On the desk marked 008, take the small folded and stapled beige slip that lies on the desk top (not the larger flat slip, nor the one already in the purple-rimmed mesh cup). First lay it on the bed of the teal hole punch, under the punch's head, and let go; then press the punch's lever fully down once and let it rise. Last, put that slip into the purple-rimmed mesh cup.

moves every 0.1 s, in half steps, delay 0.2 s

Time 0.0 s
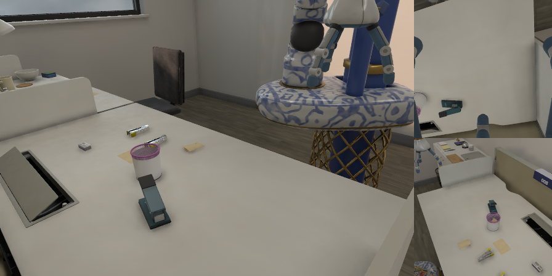C525 R566533388500600500499500400142t500418647i571541647m429541647e578448465

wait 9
R498500500
R490504500500506502500t500501501i498499501m502499501
R478510499500514502500t500506502i492495503m508495503
R466516498497522503500t500502500i499499500m501499500
R454520496495530505500t500505501i493496502m507496502
R446524496495534505500t500499498i502501498m498501498
R442526495495536505500t500502501i497499501m503499501
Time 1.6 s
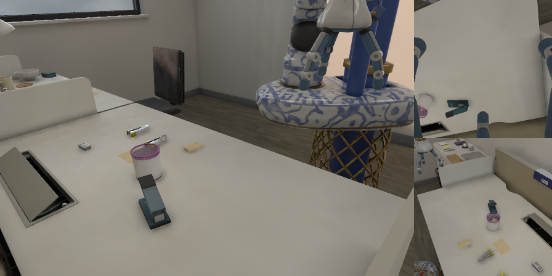C525 R560535387498600499486499401139t500422648i567538648m433538648e576449464

R442526495494536507500t500508502i491495502m509495502
R443524497494536507500t500499500i503502499m497502499
R443526497495536505500t500496498
R442526495493536505500
R442526495493536505500
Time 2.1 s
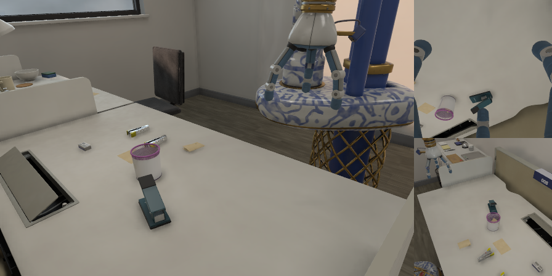C525 R544542386492600496454493412131t500425648i563537649m437537649e573452460

R442526495493536505500
R442526495490536506500
R443526497490536506500
R443526497491536504500
R442526495491536504500
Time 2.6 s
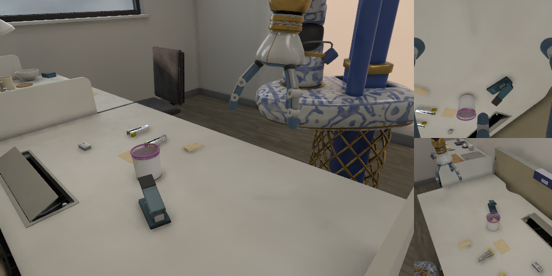C525 R528550385486599493427485433142t500421646i568540647m432540647e569455455

R442526495491536504500
R444524495489536504500
R444526495489536504500
R444526495489534504500
R442526495487534503500
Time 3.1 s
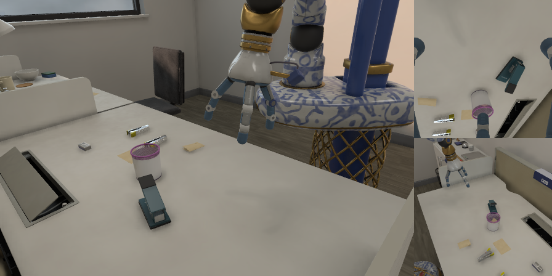C525 R512557383480598490409478464142t500421646i568540647m432540647e565461449

R441526497487534503500
R441526497487536503500
R444526495487536503500
R444526495487534503500
R444526495485534501500
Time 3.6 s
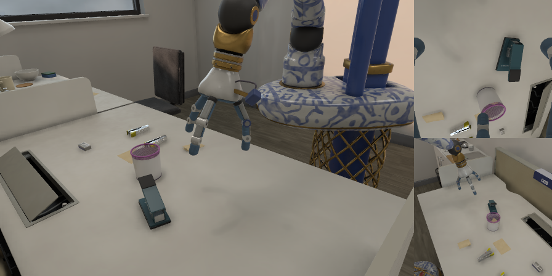C525 R495564382474596487404474499142t500421646i568540647m432540647e559468444

R442526495485534501500
R442526495485534503500
R442528495485534503500
R438530494484532500500
R435538489485530501500
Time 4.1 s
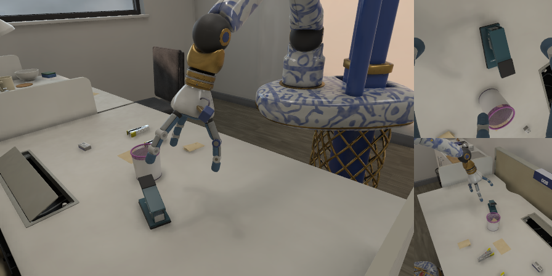C525 R480572380468593484409475533142t500421646i568540647m432540647e552478439

R433544487487526501500
R439548482489518502500
R445548481494510501500
R458540484498504502500
R474530488
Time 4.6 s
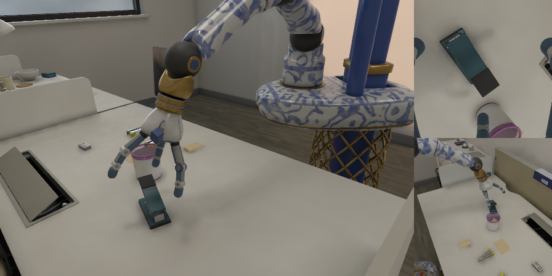C525 R462583377464592482420480556142t500421646i568540647m432540647e541495435

R487514493
R497504497
hold
hold
hold
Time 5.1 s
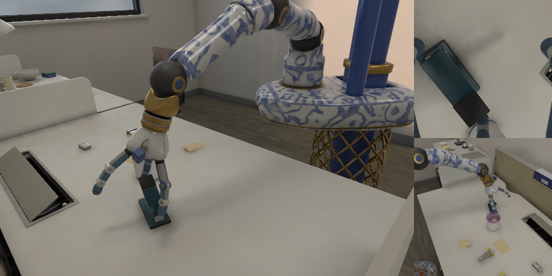C525 R457589375464591482421479557142t500421646i568540647m432540647e538502434

hold
R502502500
R502506498
R502508498
R504510499500502500500
R504510499
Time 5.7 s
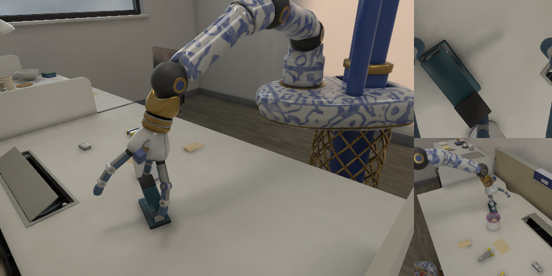C525 R457589374464591482420479557142t500421646i568540647m432540647e538502434

R504510499
R502510498
R502510498498502500500
R504510499
R504510499
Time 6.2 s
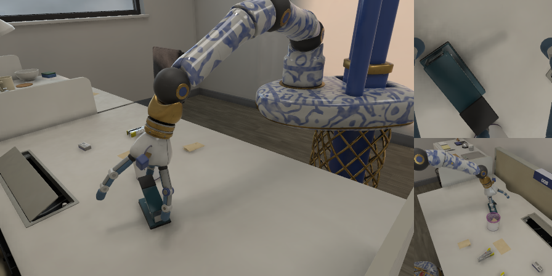C525 R458592374463591482421480558142t500421646i568540647m432540647e539504433

R500510498
R498510500
R500512502
R502512502
R500510500
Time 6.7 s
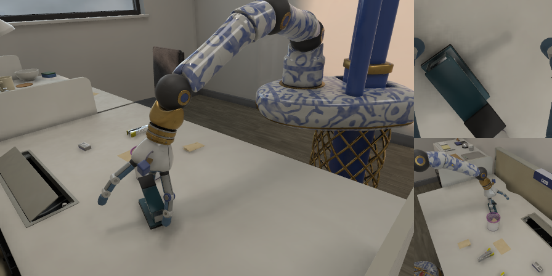C525 R459595373463591482421480559142t500421646i568540647m432540647e539506433

R500510500
R500510500
R500510500
R500512500
R500500500
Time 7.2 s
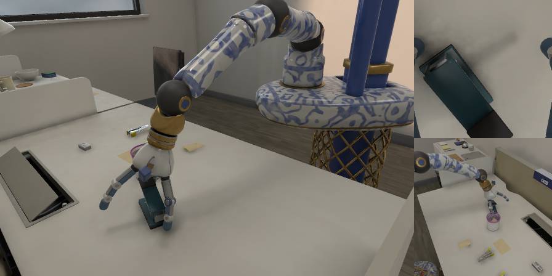C525 R459598373463591482421480559142t500421646i568540647m431540647e538507433

hold
Rm500499499
Rm500499499
hold
Rm500499500
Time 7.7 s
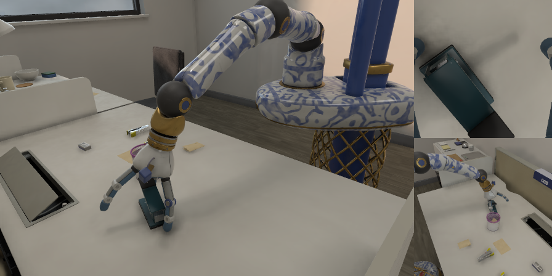C525 R459598373463591482421480559142t500421646i568540647m432540646e538507433

R500498500t500505500i497498499m504497500
hold
R500498502502500500500t500504500i497498499
Rt500503501i497498502m505498502
R502498500t500499500i499499500m502499500
R504500501t500502500m501500500
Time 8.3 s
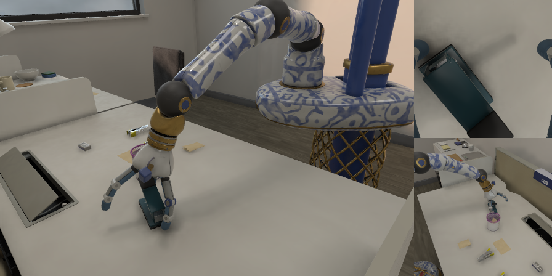C525 R459598374463591483421479558132t500426647i565537647m436536646e538508432

R506502501t500502501i494497501m506497501
Rt500507502i489494502m512493502
Rt500510503i484491503m516490503
Rt500509502
Rt500511500i489494500m512491500
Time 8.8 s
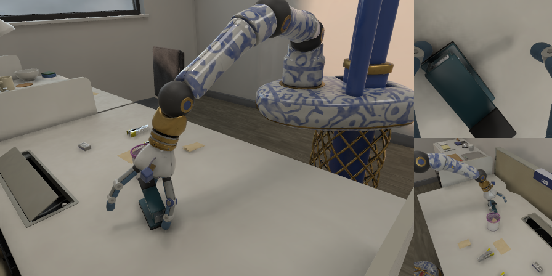C525 R460598374463591483421479558116t500430648i554531649m444533648e539507432

Rt500512500i493496499m511490500
Rt500513500i494497499m511488500
Ri497498499m510487500
Rt500511501i499500500m509486500
Rt500507501i505503500m505488500
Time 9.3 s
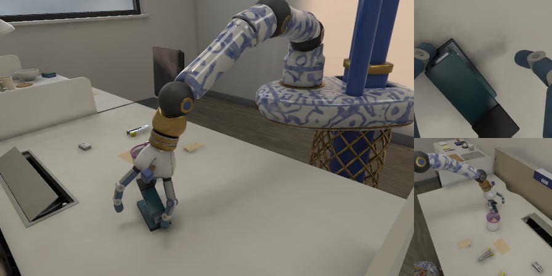C525 R460599374463591483421479558104t500433647i542524648m447535648e539507432

Rt500505500i508505500m502490500
Rt500502500i510506499m499492500
R504498499500496500500t500502500i509505499m499494500
R507498497498490500500t500505501i502501500m504493501
R509500496498486500500t500509501i495497500m510491501
R512500494500482500500t500512501i489494500m515488501
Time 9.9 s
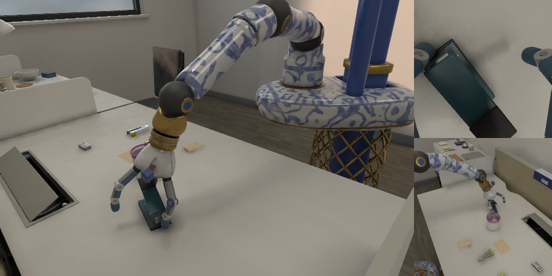C525 R460598374463591482420479556115t500431647i552531648m443533647e539506433

R516498493500478500500i491494500m516488501
R518498492498476500500t500516501i490494499m519485500
R518500492498476498500t500514500i496497499m514485500
R516504493500476498500t500508500i502501499m508491500
R512502492498480500500t500504500i507504500m505491500
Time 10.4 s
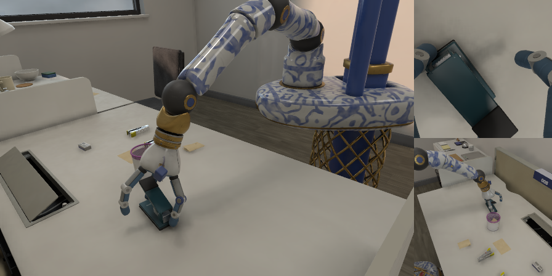C525 R464598372467591476411479540098t500436647i541523648m450534647e538501435

R512502492498484500500t500501500i508505500m504492501
R510502494498490498500t500500499i507504500m503493501
R505502497498494498500i506503500m502493501
Rt500499500i504503500m502494501
Ri503502500
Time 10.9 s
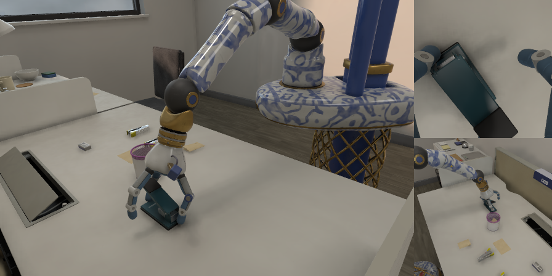C525 R467598370471591472406478527105t500438647i548528647m447535646e536500437

Rm502495500
Rt500501500i503501499m500496500
Rt500497500i506503499m496498500
R502500498t500492500i510506500m490500501
Rt500497500i504503500m494497501
Rt500494500i506503500m490499500
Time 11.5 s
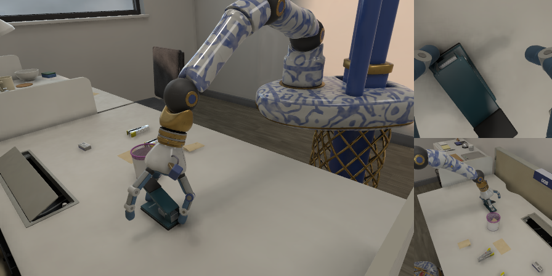C525 R467598370471591471406479525116t500434647i557533647m445536646e536500437

R500502502t500494500i505503500m487500499
Rm485500499
Rm486500499
Rm493499499
Rm503500500
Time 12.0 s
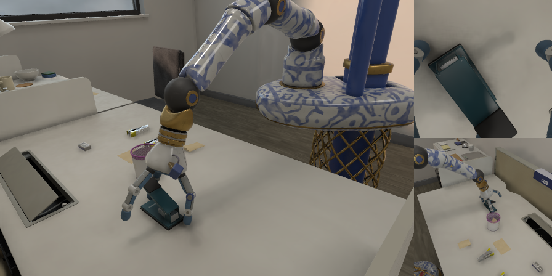C525 R467598370472591471406479526137t500425647i564537647m429537646e536500437

Rm507501501
R502494502t500497500i503502500m504502501
R506478508
R513460513m500501500
R518440519
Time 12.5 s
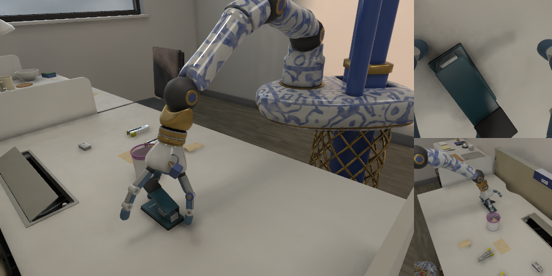C525 R468596371472591471406479526139t500423647i567539647m432538647e536497438

R523430526t500505500i496498500m504498500
R525428534t500511500i491495500m508496500
R526438547t500512500i491494500m510494500
R525462569t500508500i491495500m510495500
R523484589t500505500i491495500m510495500
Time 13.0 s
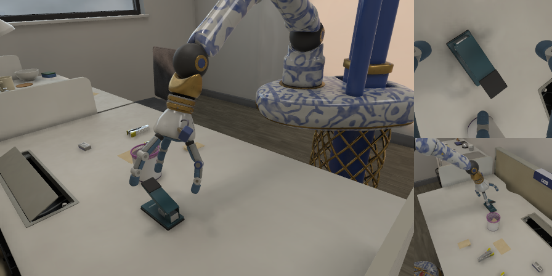C525 R474579379471591470406479526122t500432647i560535647m440535647e543478444

R520498599t500504500i491495500m510494500
R521506603t500505500i491495500m510494500
R522508601t500506500i491494500m510494500
R517510603503500497500t500508500i491494500m510494500
R507514602509502490500t500508500i490494499m510494497
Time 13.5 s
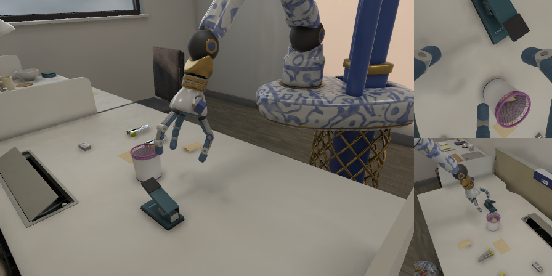C525 R480578405471591470406479526096t500440647i547527647m454526647e543464460

R496518598514506483500t500508500i490494495m510494493
R487524593519508478500t500508500m504498497
R481528590524510475500t500508500i495498495m503498496
R479530590526510475500t500511494i498499497
R483534584523508479500t500502500i497499499m503498498
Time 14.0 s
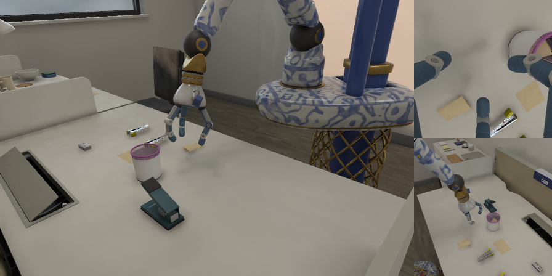C525 R480584432485598484405490529068t500453647i534519642m466520642e538463469

R490544572516506485500t500501499i500500499m500500499
R494548554510504492500t500503496i500500499
R498538536t500505498i497498499m503498499
R502526519502500498500t500501499i500500499m500500499
R503512507t500501498
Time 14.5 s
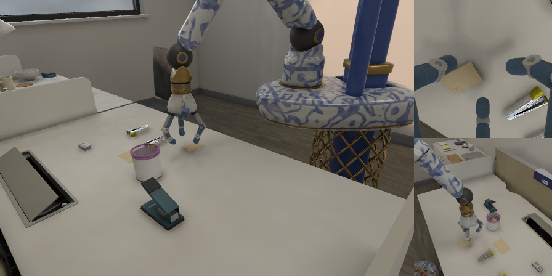C525 R477595450497600498406498533060t500461642i532519640m468519640e529470469

Rt500501497m498501500
hold
hold
R500500502t500503496i498499497m502499497
R499506504t500503499i497498499m504498499
R499510504500502500500t500500499i499500499m501500499
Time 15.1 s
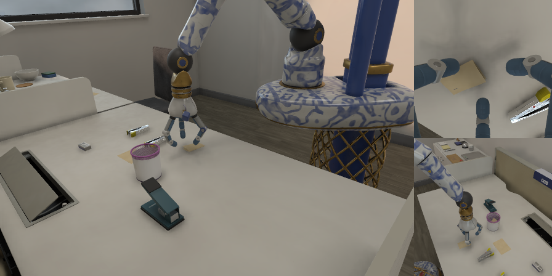C525 R478596451497600498406498533059t500463639i532519639m468519639e529471468

R499510504t500500501i499500500m501500500
R501508504t500501500i497498499m503499499
R501510504t500501498i500500499m500500499
R499510504t500500499i501500499
R499510504t500500499
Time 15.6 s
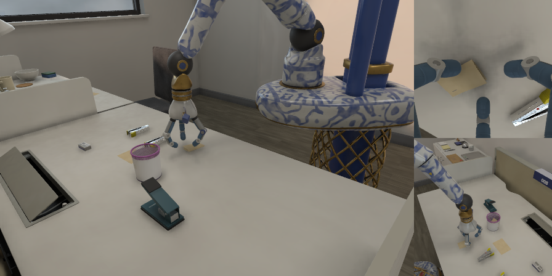C525 R478599452497600498406498534053t500465638i529517637m471517637e527472469

R501510504
R502510502
R500510502
R500510500
R500510500
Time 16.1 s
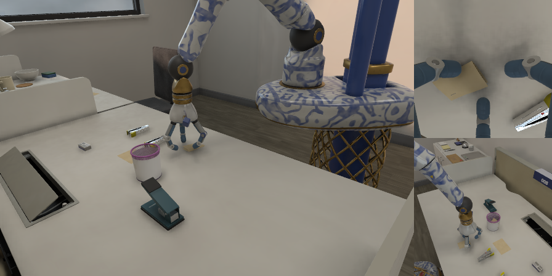C525 R478602453497600498406498534055t500464637i531518637m470518637e526474469

R500510500
R500512500
R500512500
R500510500
R500498500
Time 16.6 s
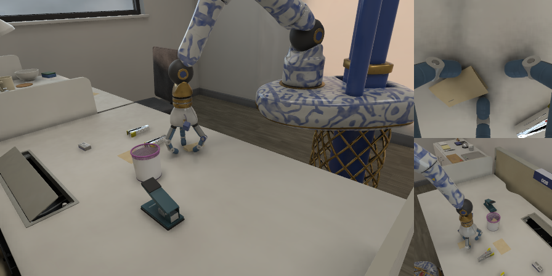C525 R478605453497600498406498534055t500465637i531518637m470518637e524476468

hold
hold
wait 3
R500500502t500503497i497499496m503498496
Rt500503498i498499499m502498499
R500504500i497498499m503498499
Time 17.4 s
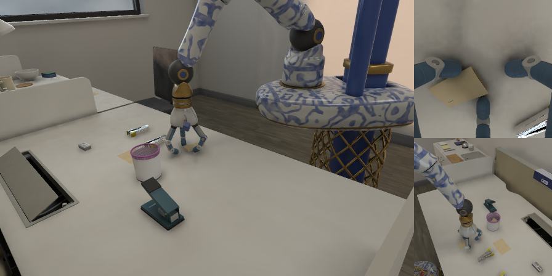C525 R478605453497600498406498534055t500465637i531518637m469518637e524476468

R502506500t500503498i497498498m503498498
R502504500
Ri498499498
Rt500502499i498499499m502499499
hold
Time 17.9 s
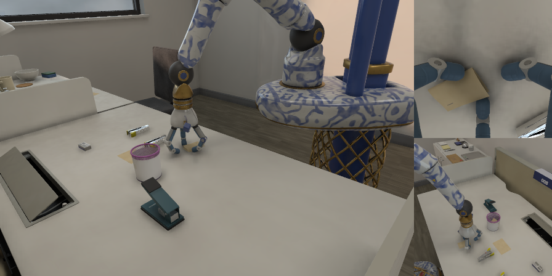C525 R478606453497600498406498534045t500469633i526515633m474515633e524476468

Rt500498501i499500500
Rt500499500i497498499m503498499
Rt500502499i495497499m505497499
hold
hold
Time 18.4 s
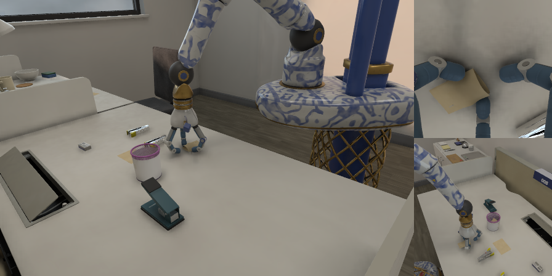C525 R478606453497600498406498534042t500469633i524514632m476514632e524476468

Rt500502500
Rt500502500m501499500
hold
Ri500500501
R500488500
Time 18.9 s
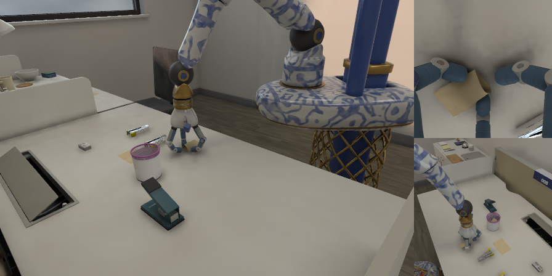C525 R478606453497600498406498534034t500472633i520512631m480512632e524476468

R500476500
R500472502t500501500
R500476502
R500484500
hold
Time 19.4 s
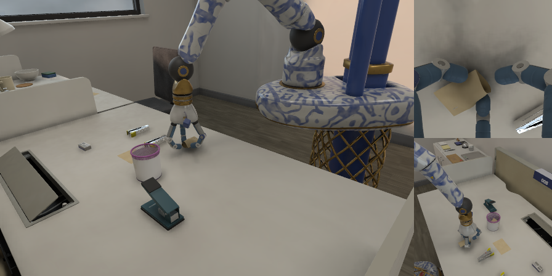C525 R478601453497600498406498534033t500473633i520512632m480512632e526473469

hold
hold
R495488493498506500500
R493474486498514502500
R489458477499524504500
R484446470499530504500
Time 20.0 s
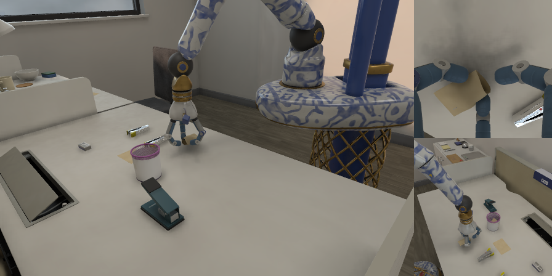C525 R477598452497600497407498537033t500473633i520512632m480512632e528471469

R482442463497534503500
R478442462497536503500
R476448460497538503500
R475458457497538503500
R475470455495536503500
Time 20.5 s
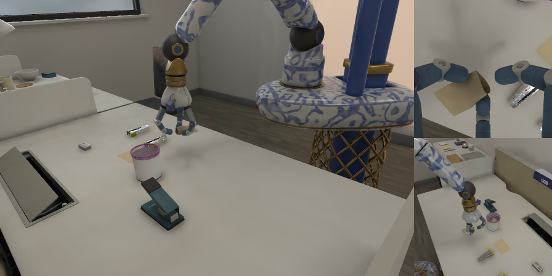C525 R472583443493600497423496563033t500473633i520512632m480512632e535467463

R474480453495536503500
R472490453495536503500
R470496450495538503500
R470500450495538503500
R469500448495536505500
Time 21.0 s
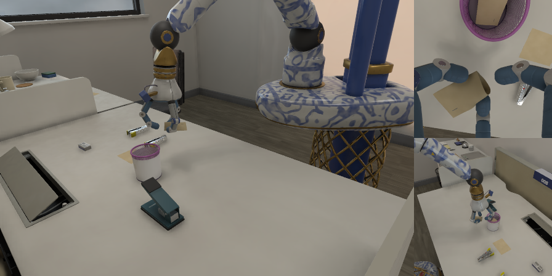C525 R465577430489599496450498586033t500473633i520512632m480512632e536473455

R469500448493536505500
R470502450493536505500
R468502450493536505500
R468502450493538505500
R470502450491538502500
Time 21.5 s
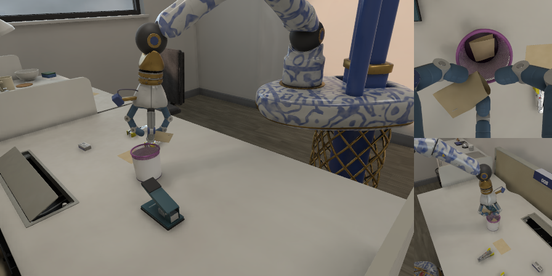C525 R456577416485599496483502598033t500473633i520512632m480512632e534484447

R471502448491536502500
R469510448491536504500
R472524451493534505500
R487556460493524503500
R500582471495514503500
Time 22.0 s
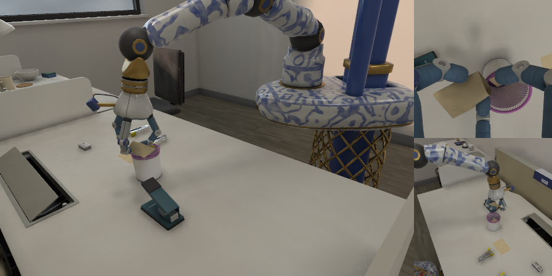C525 R448579402481598495518508598033t500473633i520512632m480512632e529501442

R516576475
R529556472
R533534473
R526520477
R513508487
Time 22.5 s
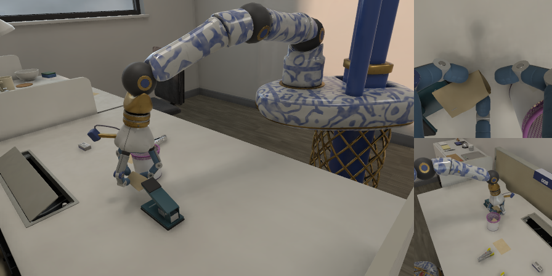C525 R451596393479598495526511596033t500473633i520512632m480512632e530511438

R505502497
hold
hold
R502500498503502503500
R503502495508504508500
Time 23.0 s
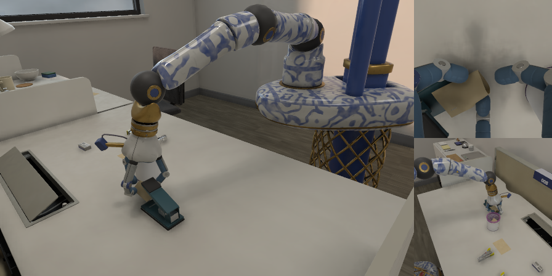C525 R454598391479598494526511596033t500473633i520512632m480512632e532511437

R507504489513504513500
R509506488517504516500
R511508488518504519500
R511506488518504519500
R511504488515504514500
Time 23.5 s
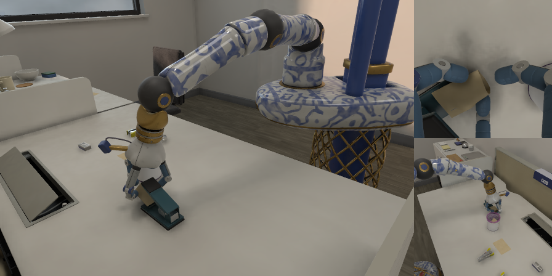C525 R455599389469595506529504596033t500473633i520512632m480512632e538517431

R511502486510504510500
R513502487
R513500487
R513500487
R513500487498498498500
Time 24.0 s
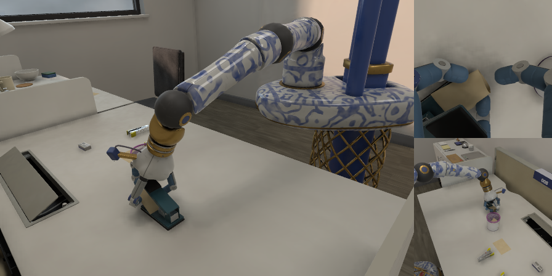C525 R458600385460590516532498595033t500473633i520512632m480512632e541522428

R513500489495498495500
R510500490494498492500
R508500492494498492500
R508500492493498494500
hold
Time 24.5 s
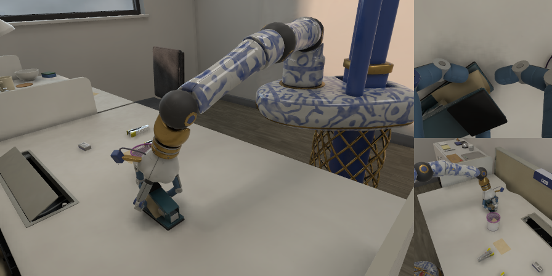C525 R461600382463592512530499595033t500473633i520512632m480512632e542521428

hold
hold
Rm501500501
Rt500499500i501501500m499501501
Rt500497500i505503500m495503501
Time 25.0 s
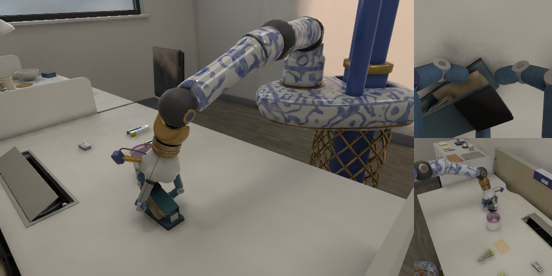C525 R462600381465593510529501596033t500473633i520512632m480512632e542520428

Rt500495500i507504500m492504500
hold
Ri504502500
Rt500498501i504502502m497502502
R500496500t500497503i504502504m497502504
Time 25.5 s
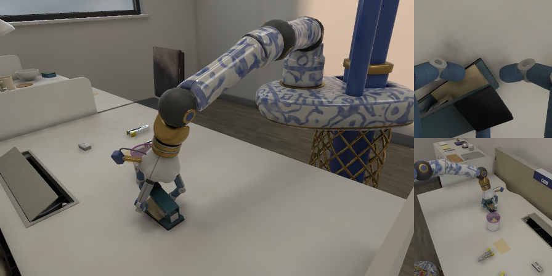C525 R462600381465593510529501596046t500469633i526515632m473516633e542520428

R500494500m498501503
Rt500497504i503502504m497502504
R500498500m497501503
Rt500498502
Rm497501502
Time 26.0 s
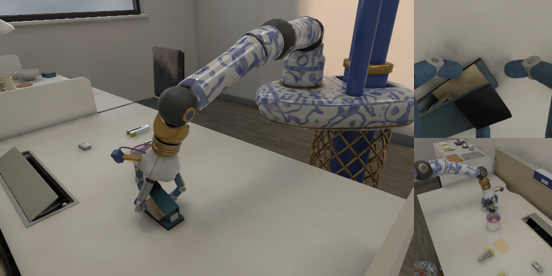C525 R462600381465593510529501596055t500465637i531518637m470517637e542520428

Rm497502502
R500500502t500499501i501501502m495503504
R500496502t500497504i503501504m493504506
R500490500m492505506
R500484502497500495500m492505505
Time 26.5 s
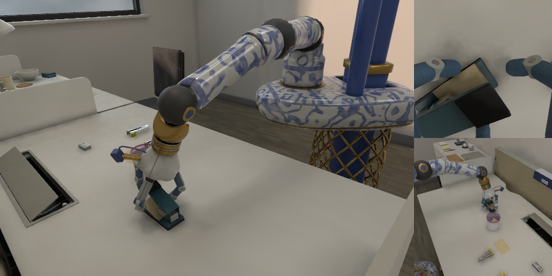C525 R462599381465593509529501596058t500463639i533519639m469517639e542519428

R499474506492498492500t500499501i500500501m492505504
R496456507484496488500m499501501
R499442506481496485500t500499501i500501501m502499499
R504440501481494483500t500499501m504498498
R515448489483494484500
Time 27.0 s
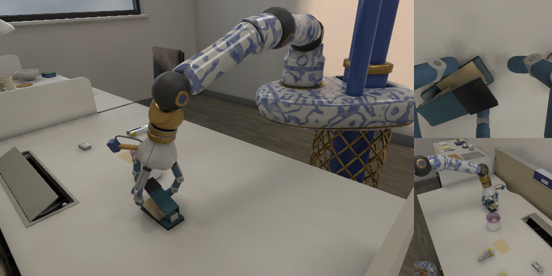C525 R462591382472596501528507596068t500460642i535520642m461523645e540507431

R531468472490498490500
R542490458
R538500461
R524500475
R511500488
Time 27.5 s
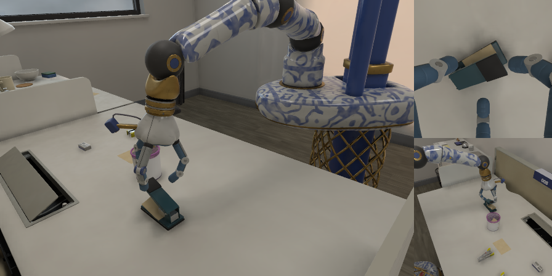C525 R469583375480598491526514595066t500459643i535521643m464521643e542502432

R503500497
hold
hold
R500510502
R500518502
R499522504
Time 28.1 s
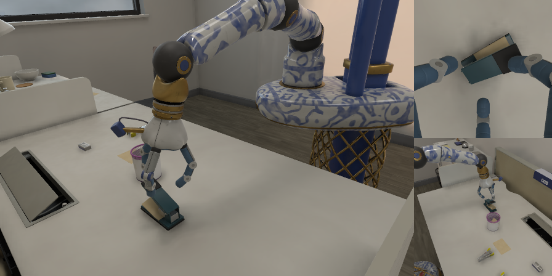C525 R471583373480598491526514595066t500459643i535521643m464521643e543503431

R497522505
R497522505
R495524505
R495524505
R497524503i501500501
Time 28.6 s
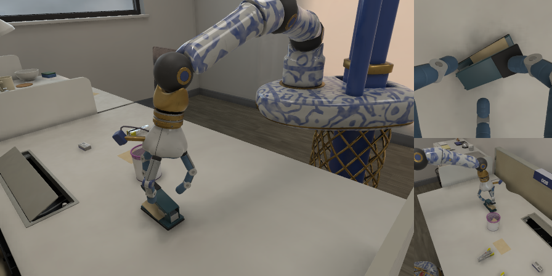C525 R471589374480598491526514595066t500459643i535520643m464521643e542505431

R497524503
R500524502
R500522500
Ri501501502
Ri501502502
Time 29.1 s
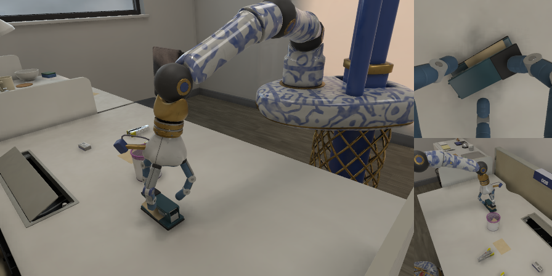C525 R470593375479598492526514595066t500459643i535519642m464521643e542507430

hold
R500510500
R500494498i500503503
R503476497
R505456495
R502448498
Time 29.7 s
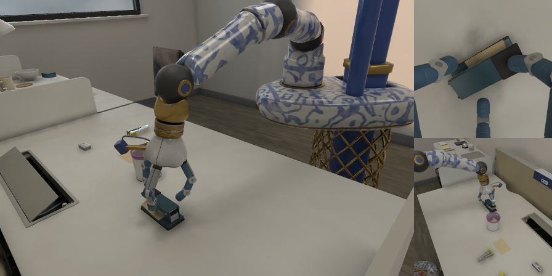C525 R470592374480598492526514596067t500459643i536520643m464521643e542506431

R481460518504500499500
R458478540511502498500t500502498i499500498m502499498
R455510543511502496500t500503499i497497499m504497499
R463536535509500498500t500501499i500498498m502499498
R479552518t500502498i501499500m500499500
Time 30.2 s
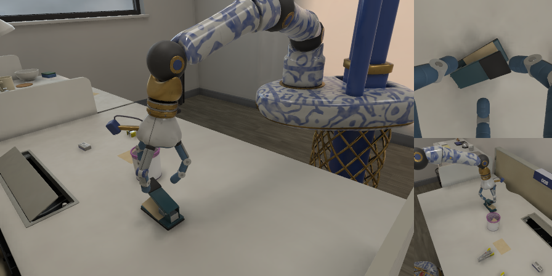C525 R465583379481598496527509596064t500460642i534521644m466520642e537506434

R495556505t500502499i498498499m503498499
R500546500t500501498i499500497m501500497
R500534498t500501499i499500500m500500499
R500528498t500501500i498499500m502499500
R500526500t500501497i499499496m500500498
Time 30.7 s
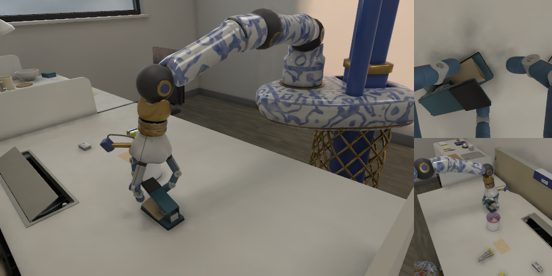C525 R462596383481598499527506596058t500463640i533519641m469518640e534516434

R500514500t500501500i497498498m503498498
hold
Rt500500499i502501500m499501500
Rt500501500i498499499m501499500
R500500500t500500498i500500497m500500497
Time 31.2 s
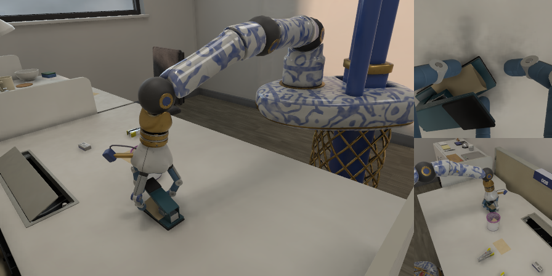C525 R462600382481598499527506596055t500465638i531518639m470517638e534518434

R494500501502496498500t500503495i498499494m502499495
R490502500502494498500t500503494i498499494
R492508500t500502499i498499500m501499500
R498510500t500499501i499500499m500500499
R500506498t500501500i499500499
Rt500500501i497498497m503498498
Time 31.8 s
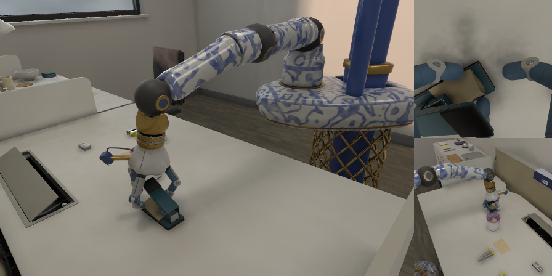C525 R460601382482598500524505597049t500467635i528516635m472516634e531523436

Rt500499500i500500499m500500499
Rt500500498i501500500
R502500500t500503497i498498500m503499500
Rt500505498i497498500m503498500
R503500503500498498500
Rt500503500
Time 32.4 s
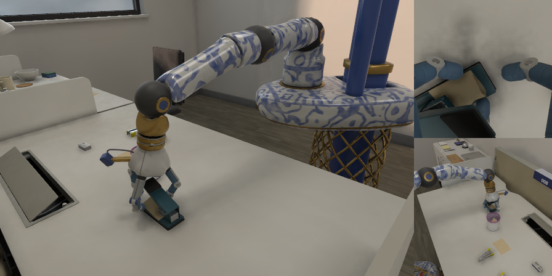C525 R461602382482598500524505597045t500468633i526515633m474515633e531523436

hold
R500500500t500504499i497499499m502499499
Rt500503499i498499499
R500500500
hold
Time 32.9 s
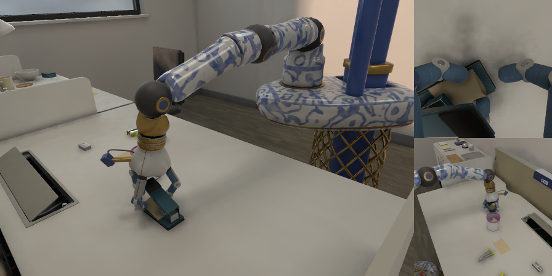C525 R461602382483599500524505597038t500474632i523513632m476513632e531523436

Rt500501500i499499500m502499500
hold
R497498505
R489496514500500502500t500501500i498499500
R481496520i499500500
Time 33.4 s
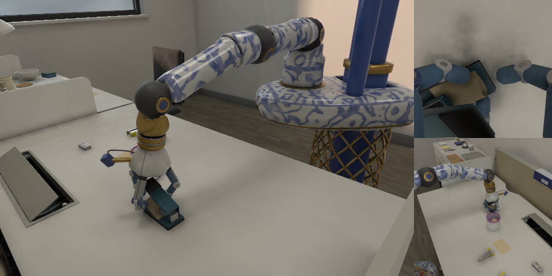C525 R461602383483599500524504597034t500475632i522512632m478512632e531523436

R478492524499502504500
R472488531501502506500
R465480537506502512500t500498501i502501501m499501501
R460472538511502517500
R474476525
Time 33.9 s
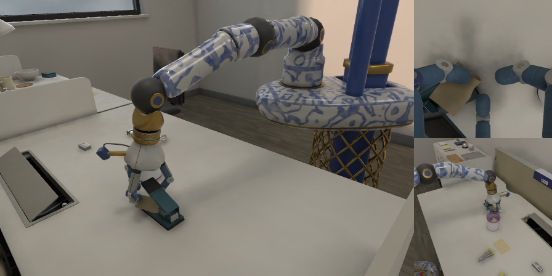C525 R455600389479598500524505597032t500476632i520512632m479512632e531517437

R492490508503500505500
hold
hold
hold
hold
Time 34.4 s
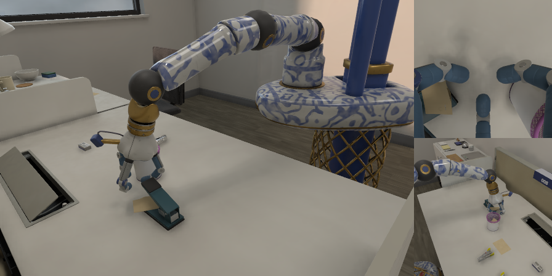C525 R450596394472596504525503597035t500474633i522513633m478513633e532515436

R498498498500494500500t500495500i505503500m495503500
R497498493502486500500t500491504i509505505m490505505
R494496488502478502500
R493496484503472503500t500495503i506503504
R491496484503468503500
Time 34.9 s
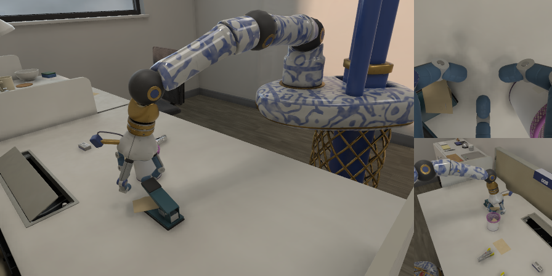C525 R449596393472596503518502598048t500468635i528516635m472516635e531515436

R490498481503466505500
R490496481503466505500
R492496482505466505500
R492496480505464507500t500499501
R495498478506464508500
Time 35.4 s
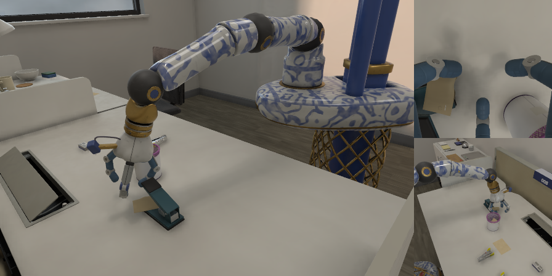C525 R447595388468595497487498599056t500465637i532518638m468518638e530517437

R501502476508466508500t500499501
R508506473508468508500
R515510473510472509500
R516514477510476509500
R516516483509480504500
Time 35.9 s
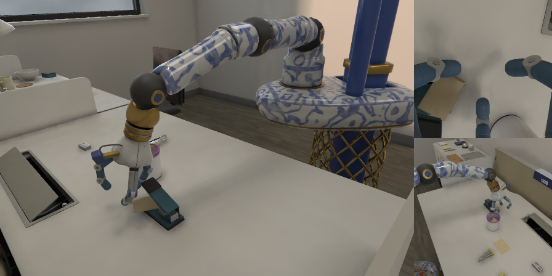C525 R447595381463593493456489589057t500464638i532518638m468518638e531519436

R516516491508486502500
R515516497507492497500
R515514499507494497500
R508508502
hold
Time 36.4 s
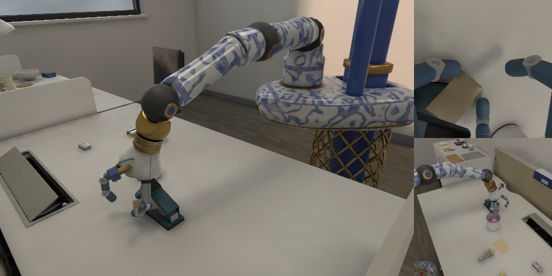C525 R451600378462592496444481581057t500464638i532518638m468518638e533522434

hold
hold
R500502498502498502500t500501499i498499500m502499500
R500504498505496505500t500503498i496498499m504498499
R500506498507494506500t500503496i497498496m503498496
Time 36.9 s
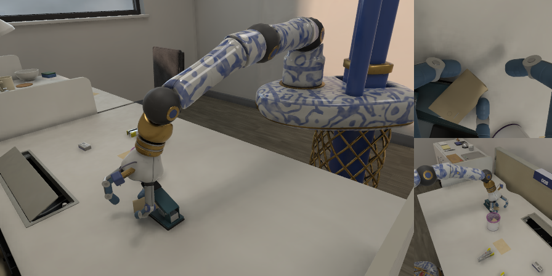C525 R452601378462592497443479580056t500464638i531518638m469518638e534522434

R500506500505494503500t500502499i498499499m502499499
R500506502503496503500i499499500m501500500
R502504500t500501498i498499497m502499497
Rt500508497i497499497m502499497
Rt500503497i498499497m502499497
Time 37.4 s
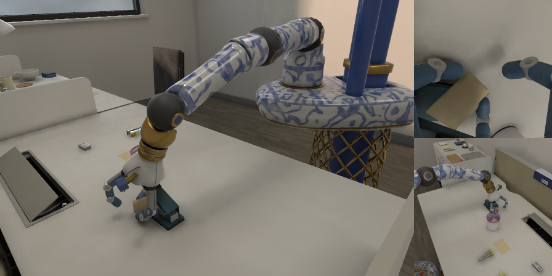C525 R452602377459591499441474576048t500467635i528516636m472516635e535524433

Rt500502499i497498499m503498499
Ri496498500m504497500
Rt500501500m504498500
Rt500502500
Rt500503499i498499499m502499499
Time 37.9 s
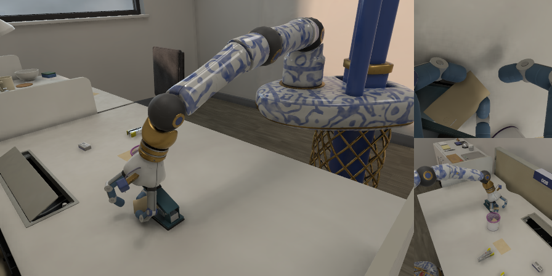C525 R452602377458591499441474576039t500471633i523513633m477513633e535524433

Rt500503499i497498498m503498498
Rt500503499
hold
Rt500502500
Rm501499500
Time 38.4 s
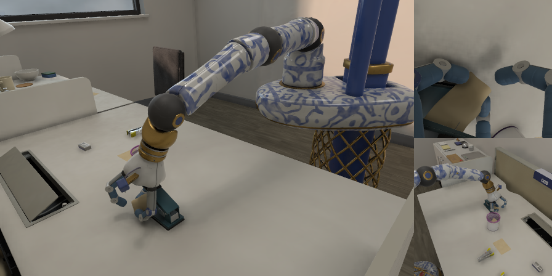C525 R452602377458591499441474576032t500475632i520511631m480512631e535524433

hold
R493498503498502502500t500501500
R483496504494502501500i500500501
R478494507494502501500m500500501
R475492511494502501500
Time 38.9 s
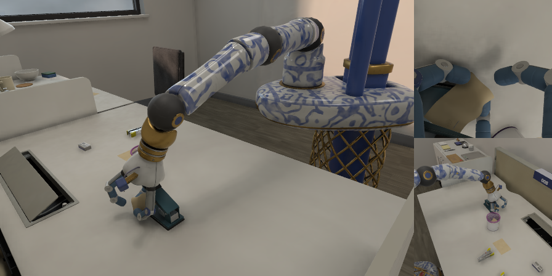C525 R451602378458591497442475577030t500476632i519511631m481511631e534524433

R472488516492502500500
R467484527492500500500
R471470528495502505500
R478458524496504509500
R488444518498508516500
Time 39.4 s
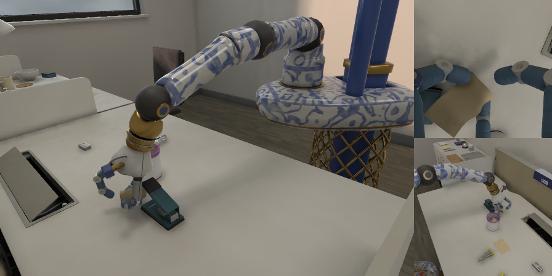C525 R443598383457590492443479580031t500476632i520511632m480512632e531518436

R495434513501510523500
R502428511502512527500
R503428513503514530500
R506438520503514531500
R506450526503514531500
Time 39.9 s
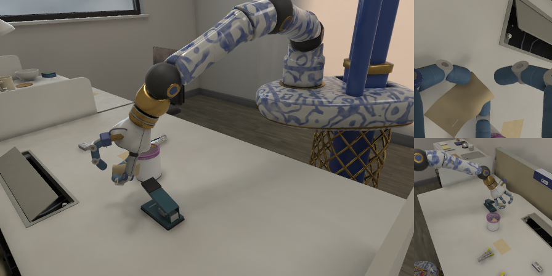C525 R441580387438579497457469585030t500476632i520511632m480512632e544503431

R510464535503512530500
R511478542505512530500
R512486546505514532500
R514492548505514532500
R515494553505512532500
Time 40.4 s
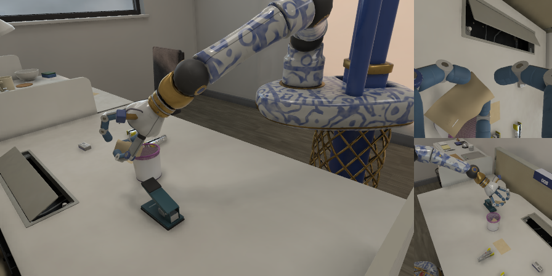C525 R443571398419558507477458588030t500476632i520511632m480512632e564504422

R515494553505512532500
R513494550505510532500
R512496546503510530500
R509498541502508525500
R509498533503506521500
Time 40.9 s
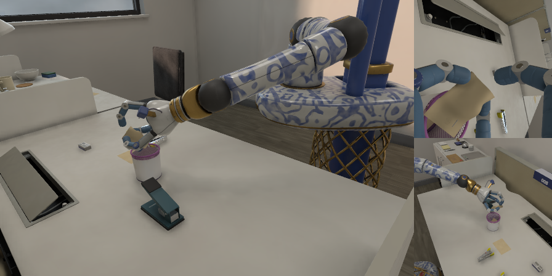C525 R446568411407533517498452588030t500476632i520511632m480512632e581524416

R506498526502506517500
R504498517502504511500
R502500511501502506500
hold
R500500500
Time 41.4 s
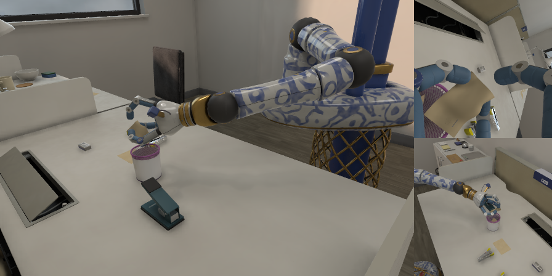C525 R448567417404521520508451587030t500476632i520511632m480512632e587537417

hold
hold
R500502500502500502500
R500502500501500504500
R500504500502500509500
R500506502503500513500
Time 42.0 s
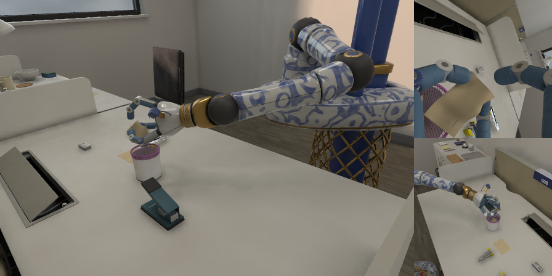C525 R448567417404519521509451587030t500476632i520511632m480512632e587540418

R502510502503500515500
R502514500503500515500
R504522499503500515500
R506528499503500513500
R506526501502500509500
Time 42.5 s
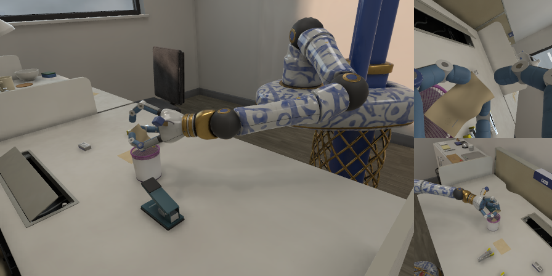C525 R448570417402506521516450585030t500476632i520511632m480512632e588556422

R504520501503500507500
R504514501501500504500
hold
hold
hold
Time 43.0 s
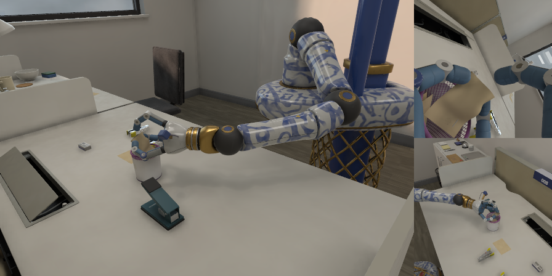C525 R449575417402500521518450585030t500476632i520511632m480512632e588565426

Rt500499501i502501501m498501501
Rt500494504i507504504m493503504
Rt500489506i511506506m489506506
Rt500490504i511506505m490506505
Ri507504503
hold
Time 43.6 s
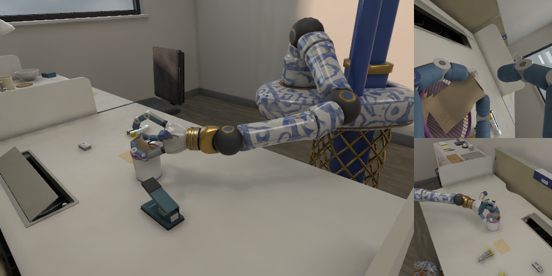C525 R449575417402500521518450585047t500468637i527516637m473515637e588565426

hold
hold
Rm499500500
Rt500499501
hold
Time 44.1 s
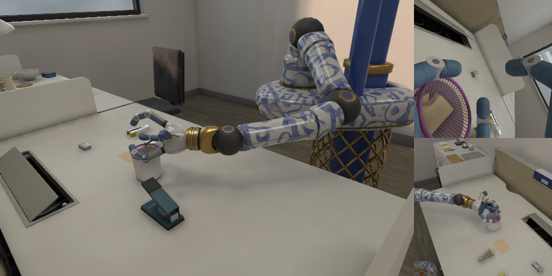C525 R449575417402500521518450585057t500465638i532518639m469518638e588565426

hold
R500480500t500498501i501501501m499501501
R500458500t500497502i502501503m498502503
R509438498498500491500t500497503i503502503m497502503
R517424496496500483500i502501502
R528420494494500474500t500497504i503502504m497501504
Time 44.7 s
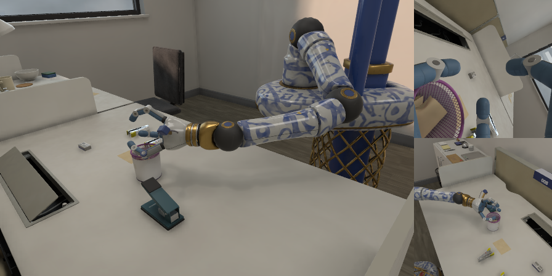C525 R449569417402501521518450585062t500462640i533519640m466520640e590557423

R532426493493500468500t500500501i501500502m499500502
R535432492494500466500t500496504i503502504m497502504
R530440493495500470500t500498502i501500502m500500502
R522454495495500476500t500496503i503502503m497502503
R513470497495500485500
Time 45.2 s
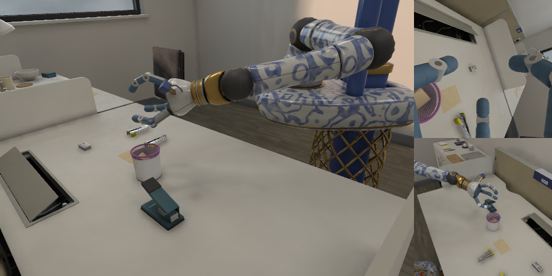C525 R457550415406528520504452588070t500458645i537522645m462522645e595513418

R506484499497502493500i501501501
hold
hold
R500500500500500500500
hold
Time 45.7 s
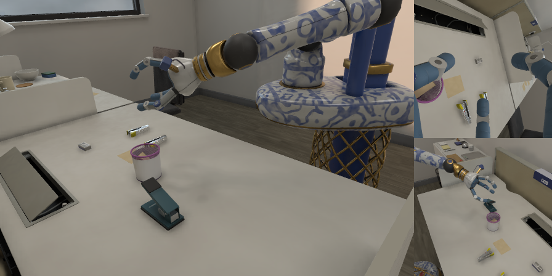C525 R460545415409537520500454589076t500455647i540523647m460523647e595503420

hold
hold
hold
hold
hold
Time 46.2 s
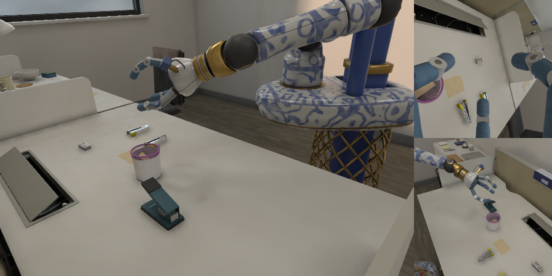C525 R460545415409537519500454589076t500455647i540523647m460523647e595503420

hold
hold
hold
hold
hold
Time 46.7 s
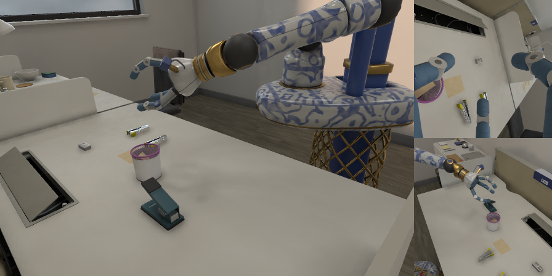C525 R460545415409537519500454589076t500455647i540523647m460523647e595503420

done
